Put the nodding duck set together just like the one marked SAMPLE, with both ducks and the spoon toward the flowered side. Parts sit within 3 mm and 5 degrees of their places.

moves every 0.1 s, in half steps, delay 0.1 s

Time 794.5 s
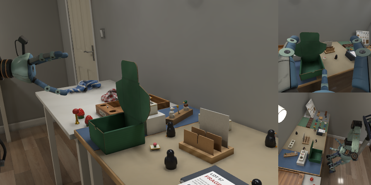C514 R433530471599507516512539409142t500418647i571541647m429541647e411476403

hold
R500494500
R500482500e498484499
R500468500e494466498
R500456500e495456497
R500446500e499456492
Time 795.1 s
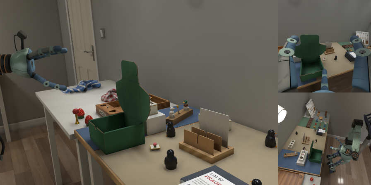C514 R433525471599507516512539409142t500418647i571541647m429541647e411473403

R500452500e497458493
R500456500e498458496
R502460501e498460499
R502460501e498460499
R500460500e497458500
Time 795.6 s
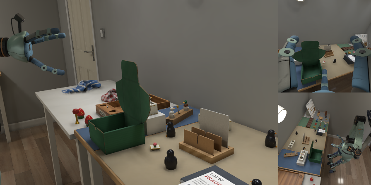C514 R434512471599507516512539409142t500418647i571541647m429541647e410461401

R500464500e496458502
R500472500e494458508
R500486500e495474507
hold
hold
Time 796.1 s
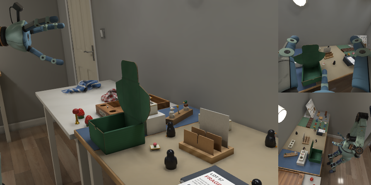C514 R434506472598507516512539409142t500418647i571541647m429541647e409451402

hold
hold
hold
B506499500
B518498500
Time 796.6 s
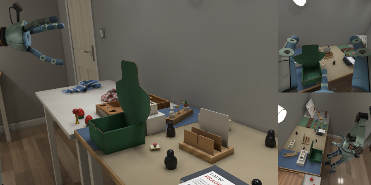C514 R433505471599507516512539409142t500418647i571541647m429541647e409451402

B533496500
B547494500
B556492500
B559492500
B557492500
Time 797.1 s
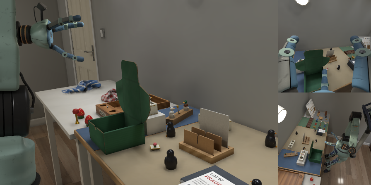C514 R450505487598507516512539409142t500418647i571541647m429541647e424451415

B551493500
B542495500
B529496500
B515498500
hold
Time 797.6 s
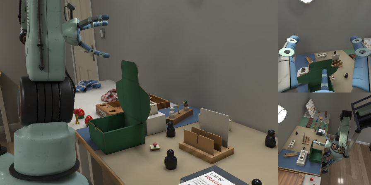C514 R468506503598507516512539409142t500418647i571541647m429541647e442451432

hold
hold
hold
hold
hold
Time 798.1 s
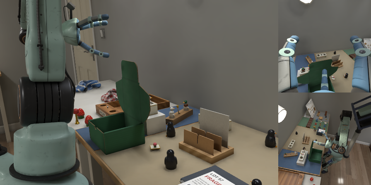C514 R467505502599507516512539409142t500418647i571541647m429541647e443451432

hold
R514498525513500506500t500508500i493496500m507496500
R532498552526502516500t500512500i490494500m510494500
R544506566538504522500t500511500i490495500m510495500
R547514568548506526500t500508499i491495499m509495499
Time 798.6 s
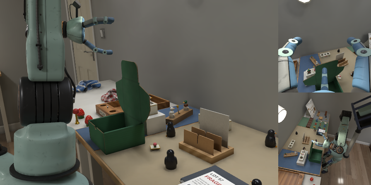C514 R471505509598512516507551414128t500428647i562536647m438536647e443451434

R550520565551506529500t500506500i491495500m509495500
R549526559551508531500t500505500i491494500m509494500
R546530550551510531500t500506500i490494500m510494500
R544534541550514530500t500507500i490494500m510494500
R543536536547516531500t500508500i490494500m510494500
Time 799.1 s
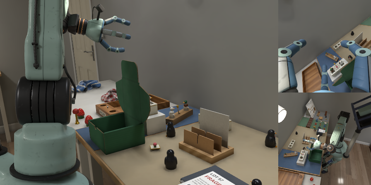C514 R484512525593531517482582446099t500438647i548528647m452528647e444453439

R543538536548516532500t500508500i490494500m510494500
R541538532548518532500t500508500i490494500m510494500
R540538526547522531500t500508500i489494500m511494500
R539538525544524528500t500508500i489494500m511494500
R540538526544524531500t500512500i489494500m511494500
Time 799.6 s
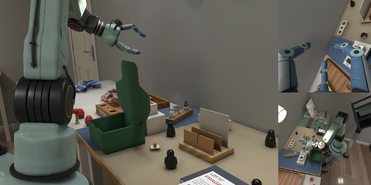C514 R495523533585550519451587491067t500451647i533519647m467519647e447455443

R540538523541526532500t500512500i489494500m511494500
R539540521541530532500t500512500i489494500m511494500
R538540522540530531500t500512500i495497500m505497500
R538542522538532529500t500513500i496497500m504497500
R539542521538534529500t500512500
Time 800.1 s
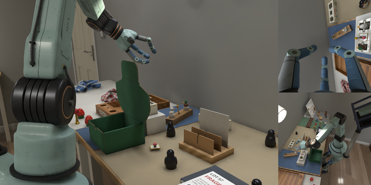C514 R506534540573566520432564537034t500470647i519511647m481511647e451457448

R539544521535536530500t500506497i489494495m511494495
R541546519534536532500t500504500i499500500m501500500
R541546519532538530500
R542548520531540529500i504502502
R542550520529540528500m498501500
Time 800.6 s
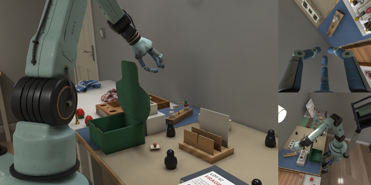C514 R517547545559578520439526575022t500480647i516509647m484509647e457462456

R544552521528542530500
R545556522526544529500
R548560522524542529500
R551568524524544529500
R555574527520542527500
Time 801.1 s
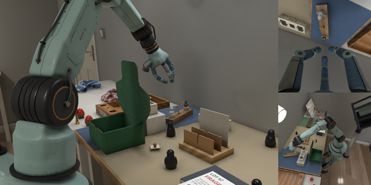C514 R529563551543588520472492596023t500480647i517510647m483510646e467472466

R551576524515536523500
R541566519510520514500
R530550514
R514526508
R504508501501500498500
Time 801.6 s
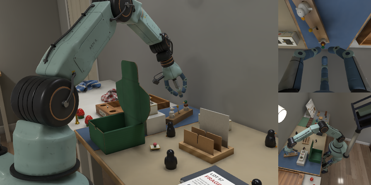C514 R540580557535592520494481598023t500480647i517510647m483510646e478486475

hold
R500500500
R502504501
R512516501502498497500
R522530501503498495500
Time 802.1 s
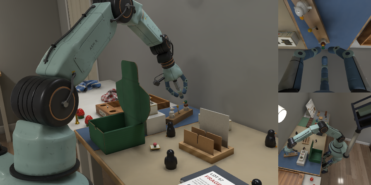C514 R540581557535591521494480598023t500480647i517510647m483510646e478487476

R522536503502498497500
R517534507
R513526506501500498500
R508518503
hold
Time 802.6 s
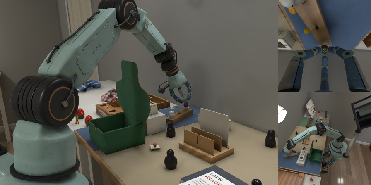C514 R545589558537590522493479597023t500480647i517510647m483510646e481492478

R502502501
hold
R500500500
Rt500506500i495497500m504498501
hold
Rt500506500i495497500m504497500
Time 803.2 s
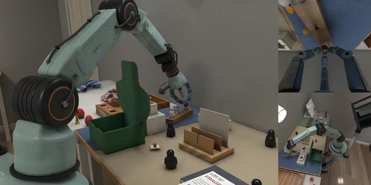C514 R545590558537590523493479597018t500483647i515508647m484509647e482493478

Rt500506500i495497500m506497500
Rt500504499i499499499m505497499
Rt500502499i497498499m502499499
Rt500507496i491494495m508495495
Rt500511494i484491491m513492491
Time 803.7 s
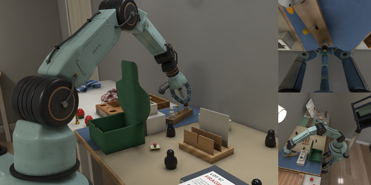C514 R545590558537590523493479597011t500487647i512507647m488507647e482493478

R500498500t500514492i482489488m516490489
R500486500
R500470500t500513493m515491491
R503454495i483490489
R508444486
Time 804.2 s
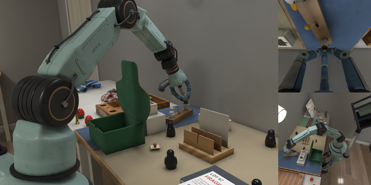C514 R545585558537590523493478597008t500488646i511507647m489506646e481492478

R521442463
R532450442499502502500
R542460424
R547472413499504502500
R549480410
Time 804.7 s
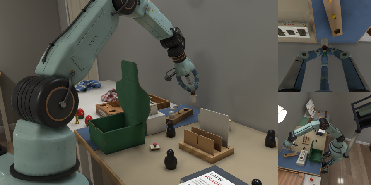C514 R553572544537590522494479598008t500489646i511507647m489506646e482482468

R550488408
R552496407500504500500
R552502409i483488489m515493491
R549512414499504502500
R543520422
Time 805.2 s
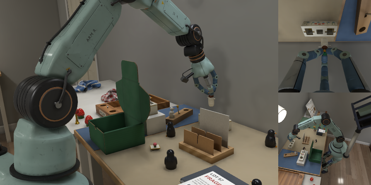C514 R567571519537590521497479598008t500488646i511507647m489506646e485474456

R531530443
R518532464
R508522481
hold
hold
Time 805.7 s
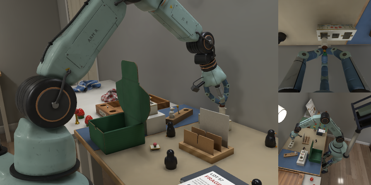C514 R573577507537591520498479598008t500488646i511507647m489506646e490475452

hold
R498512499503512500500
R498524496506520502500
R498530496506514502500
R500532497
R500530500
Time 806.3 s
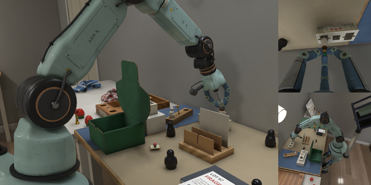C514 R573581507538590520507476597008t500488646i511507647m489506646e490476453

R500526500
R500520500
R500512500
R500510500
R500510500
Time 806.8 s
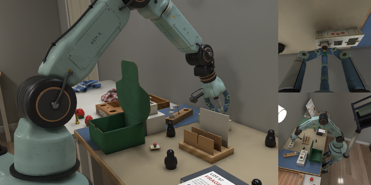C514 R573588507538590520507476597008t500488646i511507647m489506646e492479455

R500508500i483487488m515494492
R500508500
hold
hold
hold
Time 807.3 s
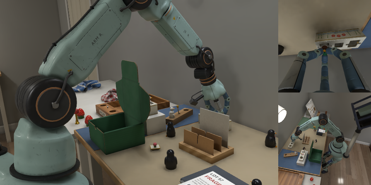C514 R573590507538590520507476597008t500488646i511506647m490507646e493480455

R500500500t500510495i487491491m511495494
R500498500t500503499i495497498m504498499
Rt500499500i501500500m499501500
R497496500t500497500i502501500m497502500
R490478497t500495499i504502499m496502499
R483458496497498500500t500493500i505503499m494503500
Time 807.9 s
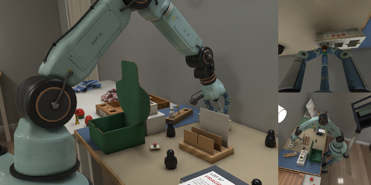C514 R573589507538590520507476597013t500486647i514507647m488508646e493480455

R474446506491486506500t500495500i504503500m496502501
R464446519486474512500
R458454532482464519500
R451462541478456521500
R448472549478450524500i499500500
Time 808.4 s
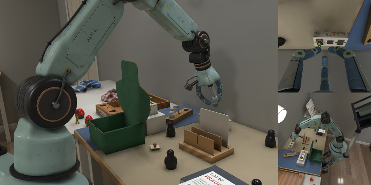C514 R565577510528594516492485599024t500480646i518510647m483510647e488474453

R447480551481448526500
R446488552485448528500
R444492551486448530500
R443498553489448529500
R443502553494450530500
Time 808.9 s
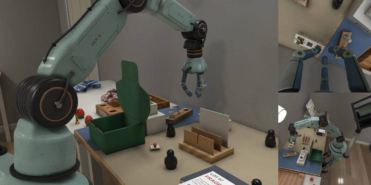C514 R549572523500600505449495586024t500480646i517510647m483510647e490482462

R445510549498452530500
R449518545499454529500
R458528534501466523500
R465532525501478516500
R479520512501490508500
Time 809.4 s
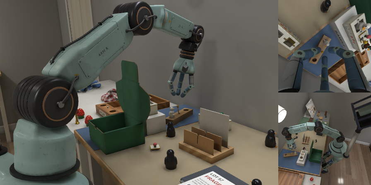C514 R534575535475597496421482559024t500480646i517510647m483510647e493499473

R493508503
hold
hold
hold
R494522498500498500500
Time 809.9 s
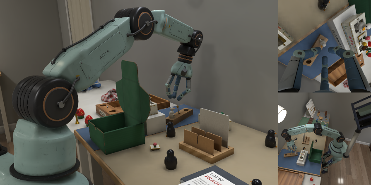C514 R532578536471596495419478555024t500480646i517510647m483510647e494501475

R488544496500496500500
R488550496
R488542496500498500500
R490532497
R494522498
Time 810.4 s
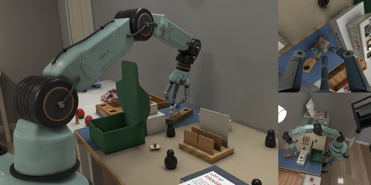C514 R529588535471596495418478553024t500480646i517510647m483510647e493502476

hold
hold
hold
R499500502t500505500i496497500m505497500
hold
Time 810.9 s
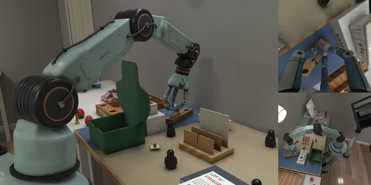C514 R528590535471596495418478553024t500480646i517510647m483510647e493502476

R500500500t500505500i495497500m505497500
Rt500505500i495497500m505497500
Rt500505500i495497500m505497500
Rt500501500i498499499m502498499
Rt500505497i492495495m508495495
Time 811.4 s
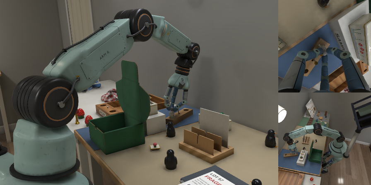C514 R528590535471596495418478553011t500486647i512507648m488507648e493502476

Rt500510494i486492490m514492490
Rt500513493i483490489m517490489
Ri484491490m516491490
R500492500
R500478500
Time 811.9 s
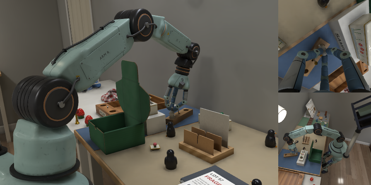C514 R528590535471596495418478553008t500487646i511506646m490506646e493502476

R503466500498504499500
R503456500497512498500
R507458497493526493500
R510468497490540490500
R512478496488548489500
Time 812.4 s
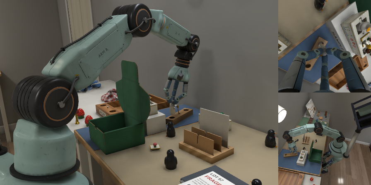C514 R529582535473596495423482562008t500487646i511506646m490506646e492498474

R515482496488552486500
R518484496489556485500
R516486494490556486500
R516490494492554487500
R518490496492556487500
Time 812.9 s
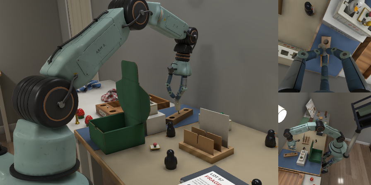C514 R534577534483599497461496592008t500487646i511506646m490506646e490493472

R521490495494556488500
R519492494495556487500
R519492494496558488500
R519494494498556489500
R522496493498556489500
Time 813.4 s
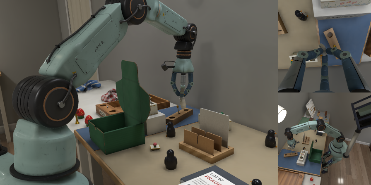C514 R539574532493600499513502599008t500487646i511506646m490506646e489489470

R522496493499558487500
R519496494501558488500
R521496495502558487500
R522498493504556488500
R520498492505556489500
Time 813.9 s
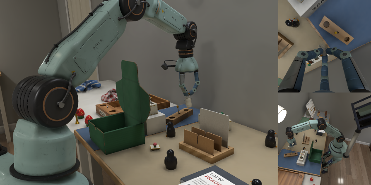C514 R545573531504600500562497578008t500487646i511506646m490506646e488486468

R520498492505558489500
R521500495507558490500
R521502495508558489500
R522502493510556490500t500513493i485491491m515490490
R520502492511556491500
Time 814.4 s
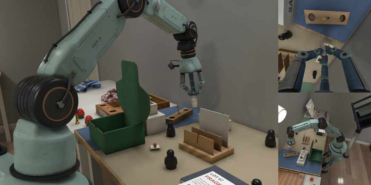C514 R551573529515599502593486535008t500487646i511506646m490506646e487484466

R522502493511556491500
R521504495513556489500
R519506494514554490500
R519508494514556490500
R519510494516554492500
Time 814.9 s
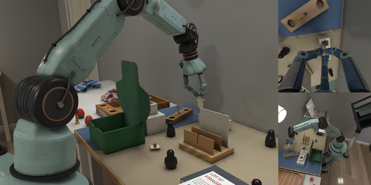C514 R557574528524597504596477482008t500487646i511506646m490506646e487483465

R518514496516546492500
R516520494512536494500
R511520495508522496500
R506510499504510498500
hold
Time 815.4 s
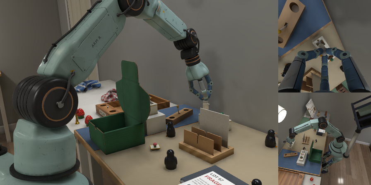C514 R561578526532595506580476445008t500487646i511506646m490506646e488483465

hold
hold
R504512501500506503500
R508526503501512506500
R506534502501510506500
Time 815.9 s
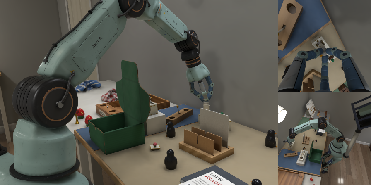C514 R562580527531595505578477442008t500487646i511506646m490506646e488484465

R503534500
R501528498
R500522500
R500514500
R500512500
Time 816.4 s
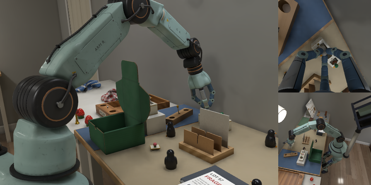C514 R563587527530595505577479439008t500487646i511506646m490506646e491489468

R500510500
R500510500
hold
R500502500
hold
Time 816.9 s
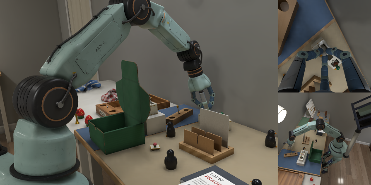C514 R563590527530595505577479439008t500487646i511506646m490506646e491490468

hold
Rt500507497i492496496m508495496
Rt500501500i499500500m501500500
R500498500t500498500i502501500m498501500
R497494500t500496500i503502500m497502500
R493478500t500494499i505503499m494503499
R486458500502498501500t500495500
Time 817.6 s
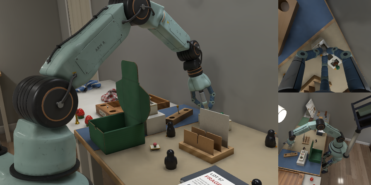C514 R563589527530595505577479439014t500485647i513508647m488508647e491490468

R469446505505494503500i503502500
R452444512511488505500
R429454521515482506500
R412468528519480508500
R408488533519480508500
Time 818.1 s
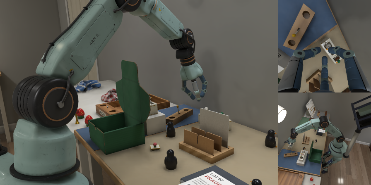C514 R552576529526596514582486445024t500480646i517510646m483510646e484478463

R417504534518480506500
R442520530514486505500
R465528525509492504500
R486522512
R497508505502498501500
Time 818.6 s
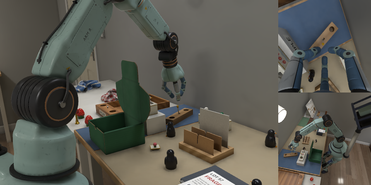C514 R533578538518594530590496456024t500480647i517510646m482510646e477473461

hold
hold
hold
hold
hold
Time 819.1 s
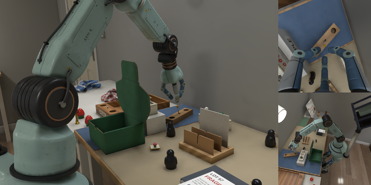C514 R533579539518593531590497457024t500480646i517510646m482510646e478473461

hold
hold
hold
hold
hold
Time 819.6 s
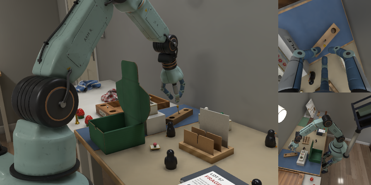C514 R533579539518593531590497457024t500480647i517510646m482510646e478473461

hold
hold
hold
hold
hold
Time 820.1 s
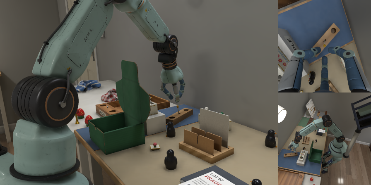C514 R533579539518593531590497457024t500480647i517510646m482510646e478473461

hold
hold
hold
hold
R503520507502500497500
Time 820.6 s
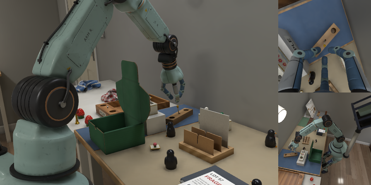C514 R533579539518593531590497457024t500480646i517510646m482510646e478473461

R505540513505500496500
R507544515505500496500
R506538512
R504528508
R504518505
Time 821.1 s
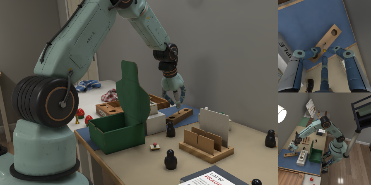C514 R534588541520592533590496457024t500480646i517510646m482510646e480478465

R502508504
hold
R500500500
hold
hold
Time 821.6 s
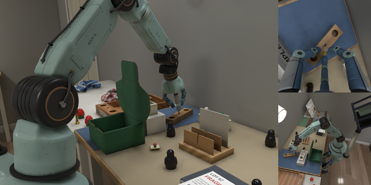C514 R534590542520592534590496457024t500480646i517510646m482510646e481479466

hold
Rt500505500i496498500m503498500
hold
Rt500505500i496498500m504498500
Rt500505500i496497500m504498500
Rt500505500i496497500m504498500
Rt500505500i496497500m504498500
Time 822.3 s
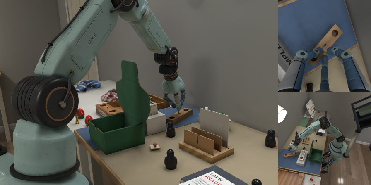C514 R534590542520592534590496457013t500486647i513508646m486508646e481479466

Rt500505500i496498500m504498500
Rt500501500i499500500m504497500
Rt500503498i496498497m503498498
Rt500506496i492495495m507495495
R500498500t500506497m506496496
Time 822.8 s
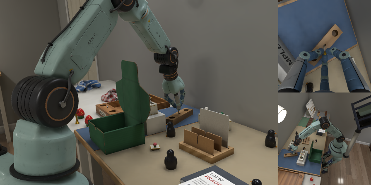C514 R534590542520592534590496457006t500490647i510506647m489506647e481479466

R500486500i493496496
R500472500m507497496
R502454501498498499500
R504440498498494496500
R511438488495480489500
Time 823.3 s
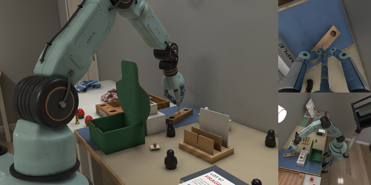C514 R535584542520592533590496458005t500491646i509505646m490506646e479477464

R519440479492468484500i493495496m507496496
R529448469488460479500
R539458462486456475500t500506497m508496496
R544468455484454474500
R546476452483454476500
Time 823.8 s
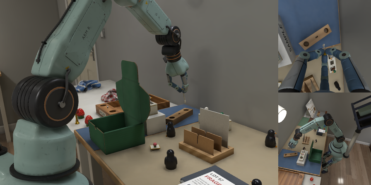C514 R541569536525591532597478486005t500491646i509505646m490506646e477470457

R546490452482454477500
R550498450483454476500
R550508450481454474500
R548516450480454476500
R540528457481460479500
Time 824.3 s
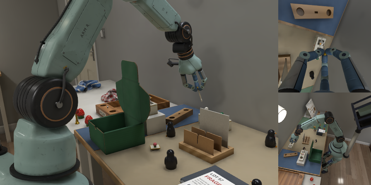C514 R554567522533590529585458532005t500491646i509505646m490506646e479468452

R534536465482464480500
R525544476486472485500
R515542486491482491500
R506528495496492495500
hold
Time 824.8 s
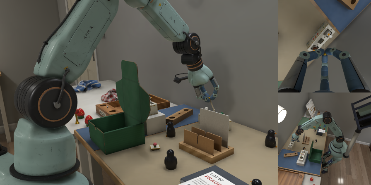C514 R562577514538588527564453561005t500491646i509505646m490506646e484471452

hold
R498500499
R498502499500498500500
R498512499501494496500
R500524497503492490500
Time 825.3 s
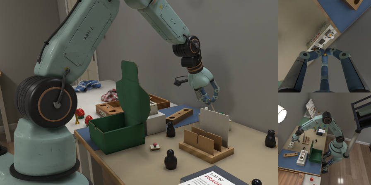C514 R562578514539588528563453562005t500491646i509505646m490506646e484471452

R501532498503494492500
R502532501502496497500
R502530501
R503526500
R503518500
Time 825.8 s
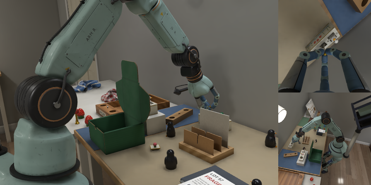C514 R563585514542585531557449564005t500491646i509505646m490506646e486474454

R502512501
R500510500
R500510500
R502508501
R502508501
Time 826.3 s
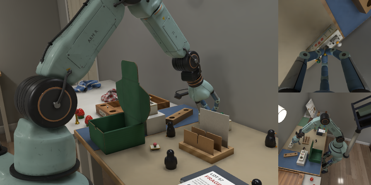C514 R563589514542585531557449564005t500491646i509505646m490506646e488476455

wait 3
Rt500504498i495497497m506497497
Rt500501499i498499499m502499499
Rt500499500i501501500m499501500
Rt500497500i503501500m497502500
Rt500495500i504502500m496502500
Rt500492500i506504500m494504500
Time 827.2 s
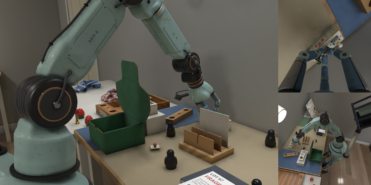C514 R563590514542585531557449564009t500489646i511506646m488507646e488477456

Ri504503500m497502500
hold
R498498499
R490480493
R480458486500502503500
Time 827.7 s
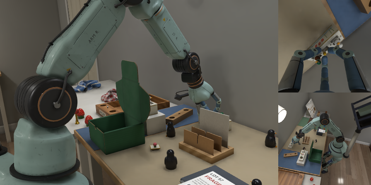C514 R563590514542585531557449564021t500481646i516509646m484510646e488476456

R469440478504510515500
R458432470507518525500
R445440461509526536500
R431456451509532543500
R427472443506536546500
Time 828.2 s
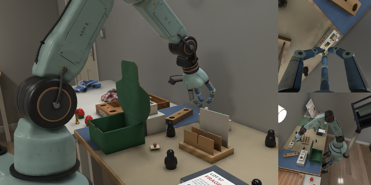C514 R553576507531590531572456554021t500481646i516509646m484510646e479466447

R431486439505538548500
R436496438502538548500
R440504436500538549500
R447514436496538547500
R451522431495538548500
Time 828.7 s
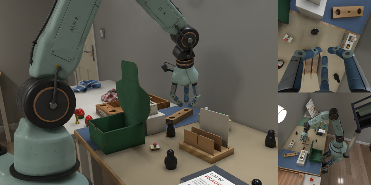C514 R535572490502596529597491523021t500481646i516509646m484510646e474460438

R450530428492538549500
R451538431489536546500
R448546439487532542500
R447552450488528538500
R454548475490520527500
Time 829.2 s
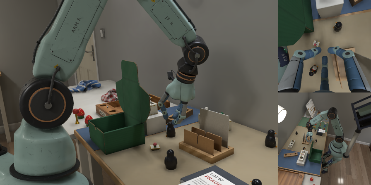C514 R520582472471592527594533488021t500481646i516509646m484510646e481462436

R463538496493512517500
R478522504496506509500
R493508503498502503500
hold
hold
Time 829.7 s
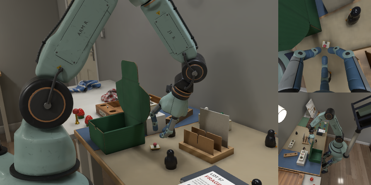C514 R512590469460588525586546475021t500481646i516509646m484510646e486466437

R490522503
R482544504
R481550506
R483544507
R485532507
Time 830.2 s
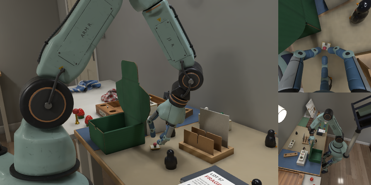C514 R509597470460588525586546476021t500481646i516509646m484510646e490469440

R489518505
R493510503
hold
hold
Ri501501501
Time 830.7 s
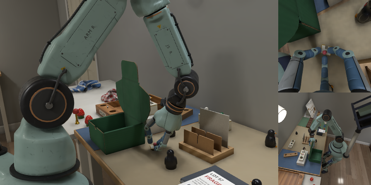C514 R506602471460588525586545476021t500481646i516509646m484510646e491471442

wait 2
Rt500505500i497499501m503498500
hold
Rt500505500i496498500m503498500
Rt500505500i495498500m503498500
Rt500505500m503498500
Rt500499500i500501500m503498500
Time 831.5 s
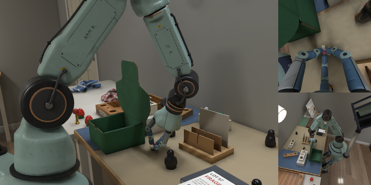C514 R506602471460588525586546476011t500487647i512506647m488507646e491471442

Rt500502499i497499499m501499500
Rt500506497i493496496m505497497
R501500498500502500500t500505498i494497498m504498498
R502494494498506499500
R504488488498512499500i496498498m504498498
R506490482498522499500i496497497m502499498
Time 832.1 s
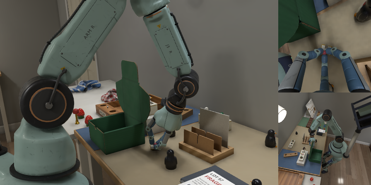C514 R507602470461588526585545474008t500488647i510506647m489506646e491471441

R506494475498532496500i496496497
R507498473498538496500
R507500473497540498500
R506500475498538499500
R506500475500540500500
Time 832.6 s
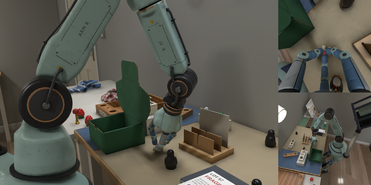C514 R509600464472590534575543449008t500488647i510506646m489506645e488467436

R507500473502540501500
R506500475502536501500t500504498i496495497m503499499
R506502477502532501500
R503506482502526501500
R500510490502516501500
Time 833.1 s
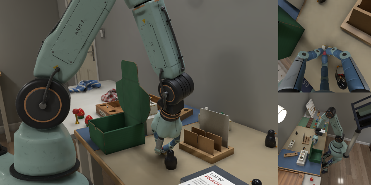C514 R511600458485589543553544427008t500488646i510506646m489506645e487464431

R501510496
R500508500
Rt500505498i496495497
hold
hold
Rt500502499i498497499m501499500
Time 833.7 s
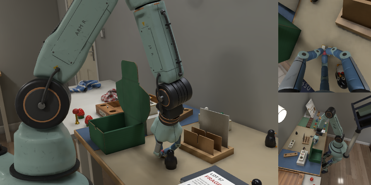C514 R511602456488588545547545424008t500488647i511506646m490506645e489465430

Rt500499500i499500500m500499500
Rt500498500i502501500m498501500
Rt500496500i504502500m496503500
Rt500496500i504502500m495503500
hold
Ri503502500m496503501
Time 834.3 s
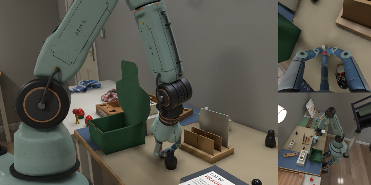C514 R511602456488588545547545424014t500484647i513507646m488507644e489465430

hold
R500498500498502499500i503502501m501500501
R500492500491502499500i502502501m502499500
R499490502482504497500t500499500m501499500
R498492503476506495500
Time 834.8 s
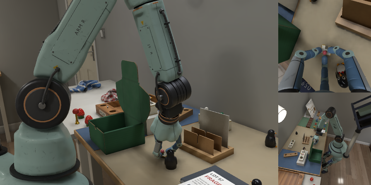C514 R511602456488590543547543423019t500483647i517509646m485509646e487464430

R495496504471508492500t500499500m499501501
R496498502469508492500t500499500
R498500503469508492500m499501501
R498502503470508491500
R498504503474508491500m499500500
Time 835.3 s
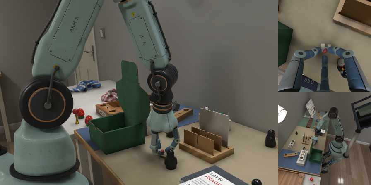C514 R510601457497598519543518412021t500481647i517510647m485509646e477460435

R499508502480506493500
R500508500488504496500
hold
R500500500498502499500
R500500500
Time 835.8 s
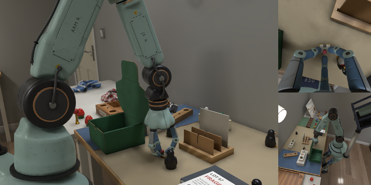C514 R510602457503600504540503408022t500481647i517510647m484509646e476461439

hold
hold
R503500502
R504498505
hold
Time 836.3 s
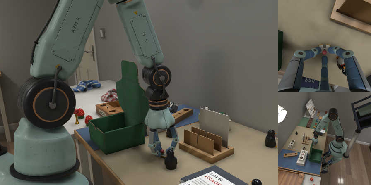C514 R511602457503600504539502408022t500481647i517510647m484509646e476461439

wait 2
Rt500505500i496498500m504498500
hold
Rt500505500i495497500m504498500
Rt500505500i495497500m504498500
Rt500505500i495497500m504498500
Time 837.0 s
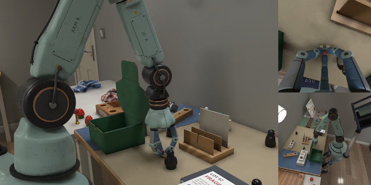C514 R511602458503600504539502408013t500486647i513508647m487507647e475461439

Rt500501500i499500500m504497500
Rt500503498i496498498m503498498
Rt500506497i493496496m506497496
R502494501t500505498i494496497m504498497
R502478501t500504498
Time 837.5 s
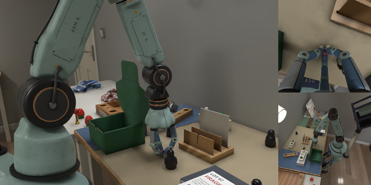C514 R511602458503600504539502408008t500488647i511507647m489506646e475461439

R508458503
R520442507
R536434515500488500500
R552434530500466500500
R559442542499450502500
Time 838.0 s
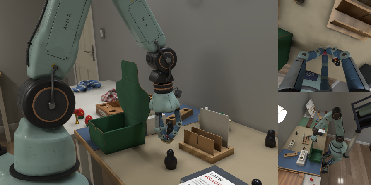C514 R517588460503600504545502411008t500488647i511507647m489506646e468456434

R554454548499442502500
R547464548500442500500
R543468550501440498500
R539474549500442500500
R537478548500440500500
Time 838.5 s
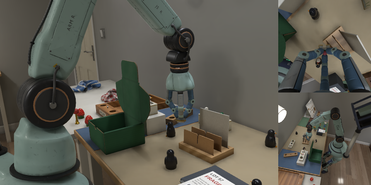C514 R530576473501600504585501447008t500488647i511507647m489506646e471458437

R535484547501442498500
R534486546501442498500
R535488547500442500500
R536490545500440500500
R536494545501440498500i494496497
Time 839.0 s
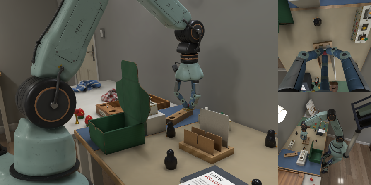C514 R539572486499600502600501500008t500488647i511507647m489506646e478463443

R536496543501442498500t500504498i494496496m505497497
R536498543500442500500i494495496
R540500543500440500500i495496497m504497498
R542504545501440498500m504498499
R540506543501442498500m504498498
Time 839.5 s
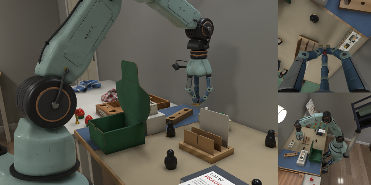C514 R550571498499600501585501553008t500488647i511506647m489506646e486471450

R540508543500442500500i494496497m505497497
R545512544500440500500t500505498
R548516546500440500500
R549520545500442500500
R550528543501442498500
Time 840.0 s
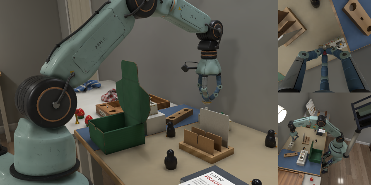C514 R562574510498600499544502590008t500488647i511506647m489506646e496485459

R549538542503446500500
R538544532502454501500
R523550519500464500500
R509538509500476500500t500504498m504498498
R502518504i495497497
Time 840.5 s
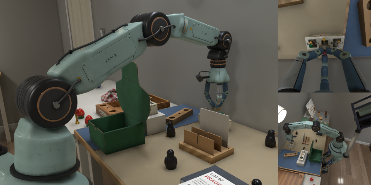C514 R571585518498600498503502600008t500488647i511506647m489506646e505506466

R500504500501498498500
hold
R500498500
hold
R500502500
R493510495502504504500
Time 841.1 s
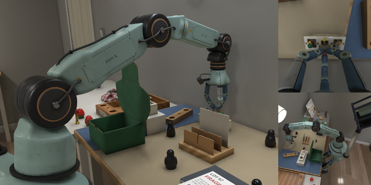C514 R572586518499600498500502600008t500488647i511507647m489506646e506507467

R491518491503508507500
R493518493502506504500
R495516497
R498510499
R500510500
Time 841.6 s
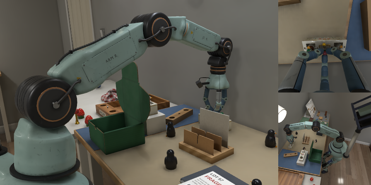C514 R570590517496600500504500600008t500488647i511507647m489506646e506507466

R500508500
R500506500
R500504500
hold
R500502500
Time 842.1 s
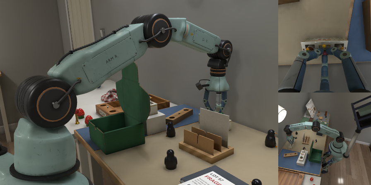C514 R570592517496600500504500600009t500488647i512507647m489507647e506507466

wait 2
Rt500502499i496497498m503499499
Rt500501500i499499500m501499500
Rt500499500i501501500m499501500
Rt500497500i503502500m497502500
Rt500496500i503502500m497502500
hold
Rt500498500
hold
R500496500
R502480501
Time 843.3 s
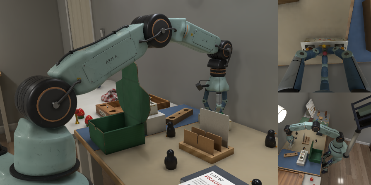C514 R570592517496600500504501600017t500484647i515509647m486509647e506508466

R500460500501500498500
R495446494509500487500
R485438487519500474500
R470434476525502464500
R462440468529502459500
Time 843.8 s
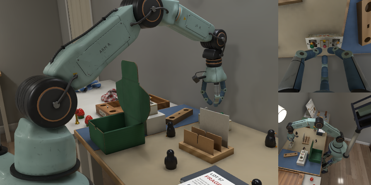C514 R568579516509599509503490599017t500484647i515509647m486509647e500492462

R462448468525500464500
R469458475519500474500
R482476487510502485500
R493492495
R500502500500500500500
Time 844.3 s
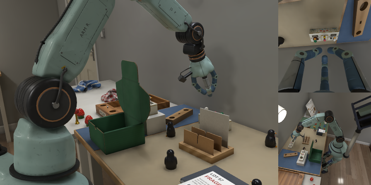C514 R561568510533590527499472596017t500483647i515509647m486509647e481468448

hold
hold
hold
hold
hold
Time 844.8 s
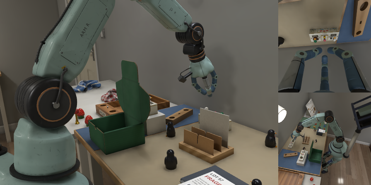C514 R561568510533591527499472596017t500483647i515509647m486509647e481467448

hold
hold
hold
hold
hold
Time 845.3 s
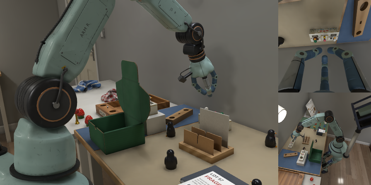C514 R561568510533591527499472596017t500483647i515509647m486509647e481467448

done
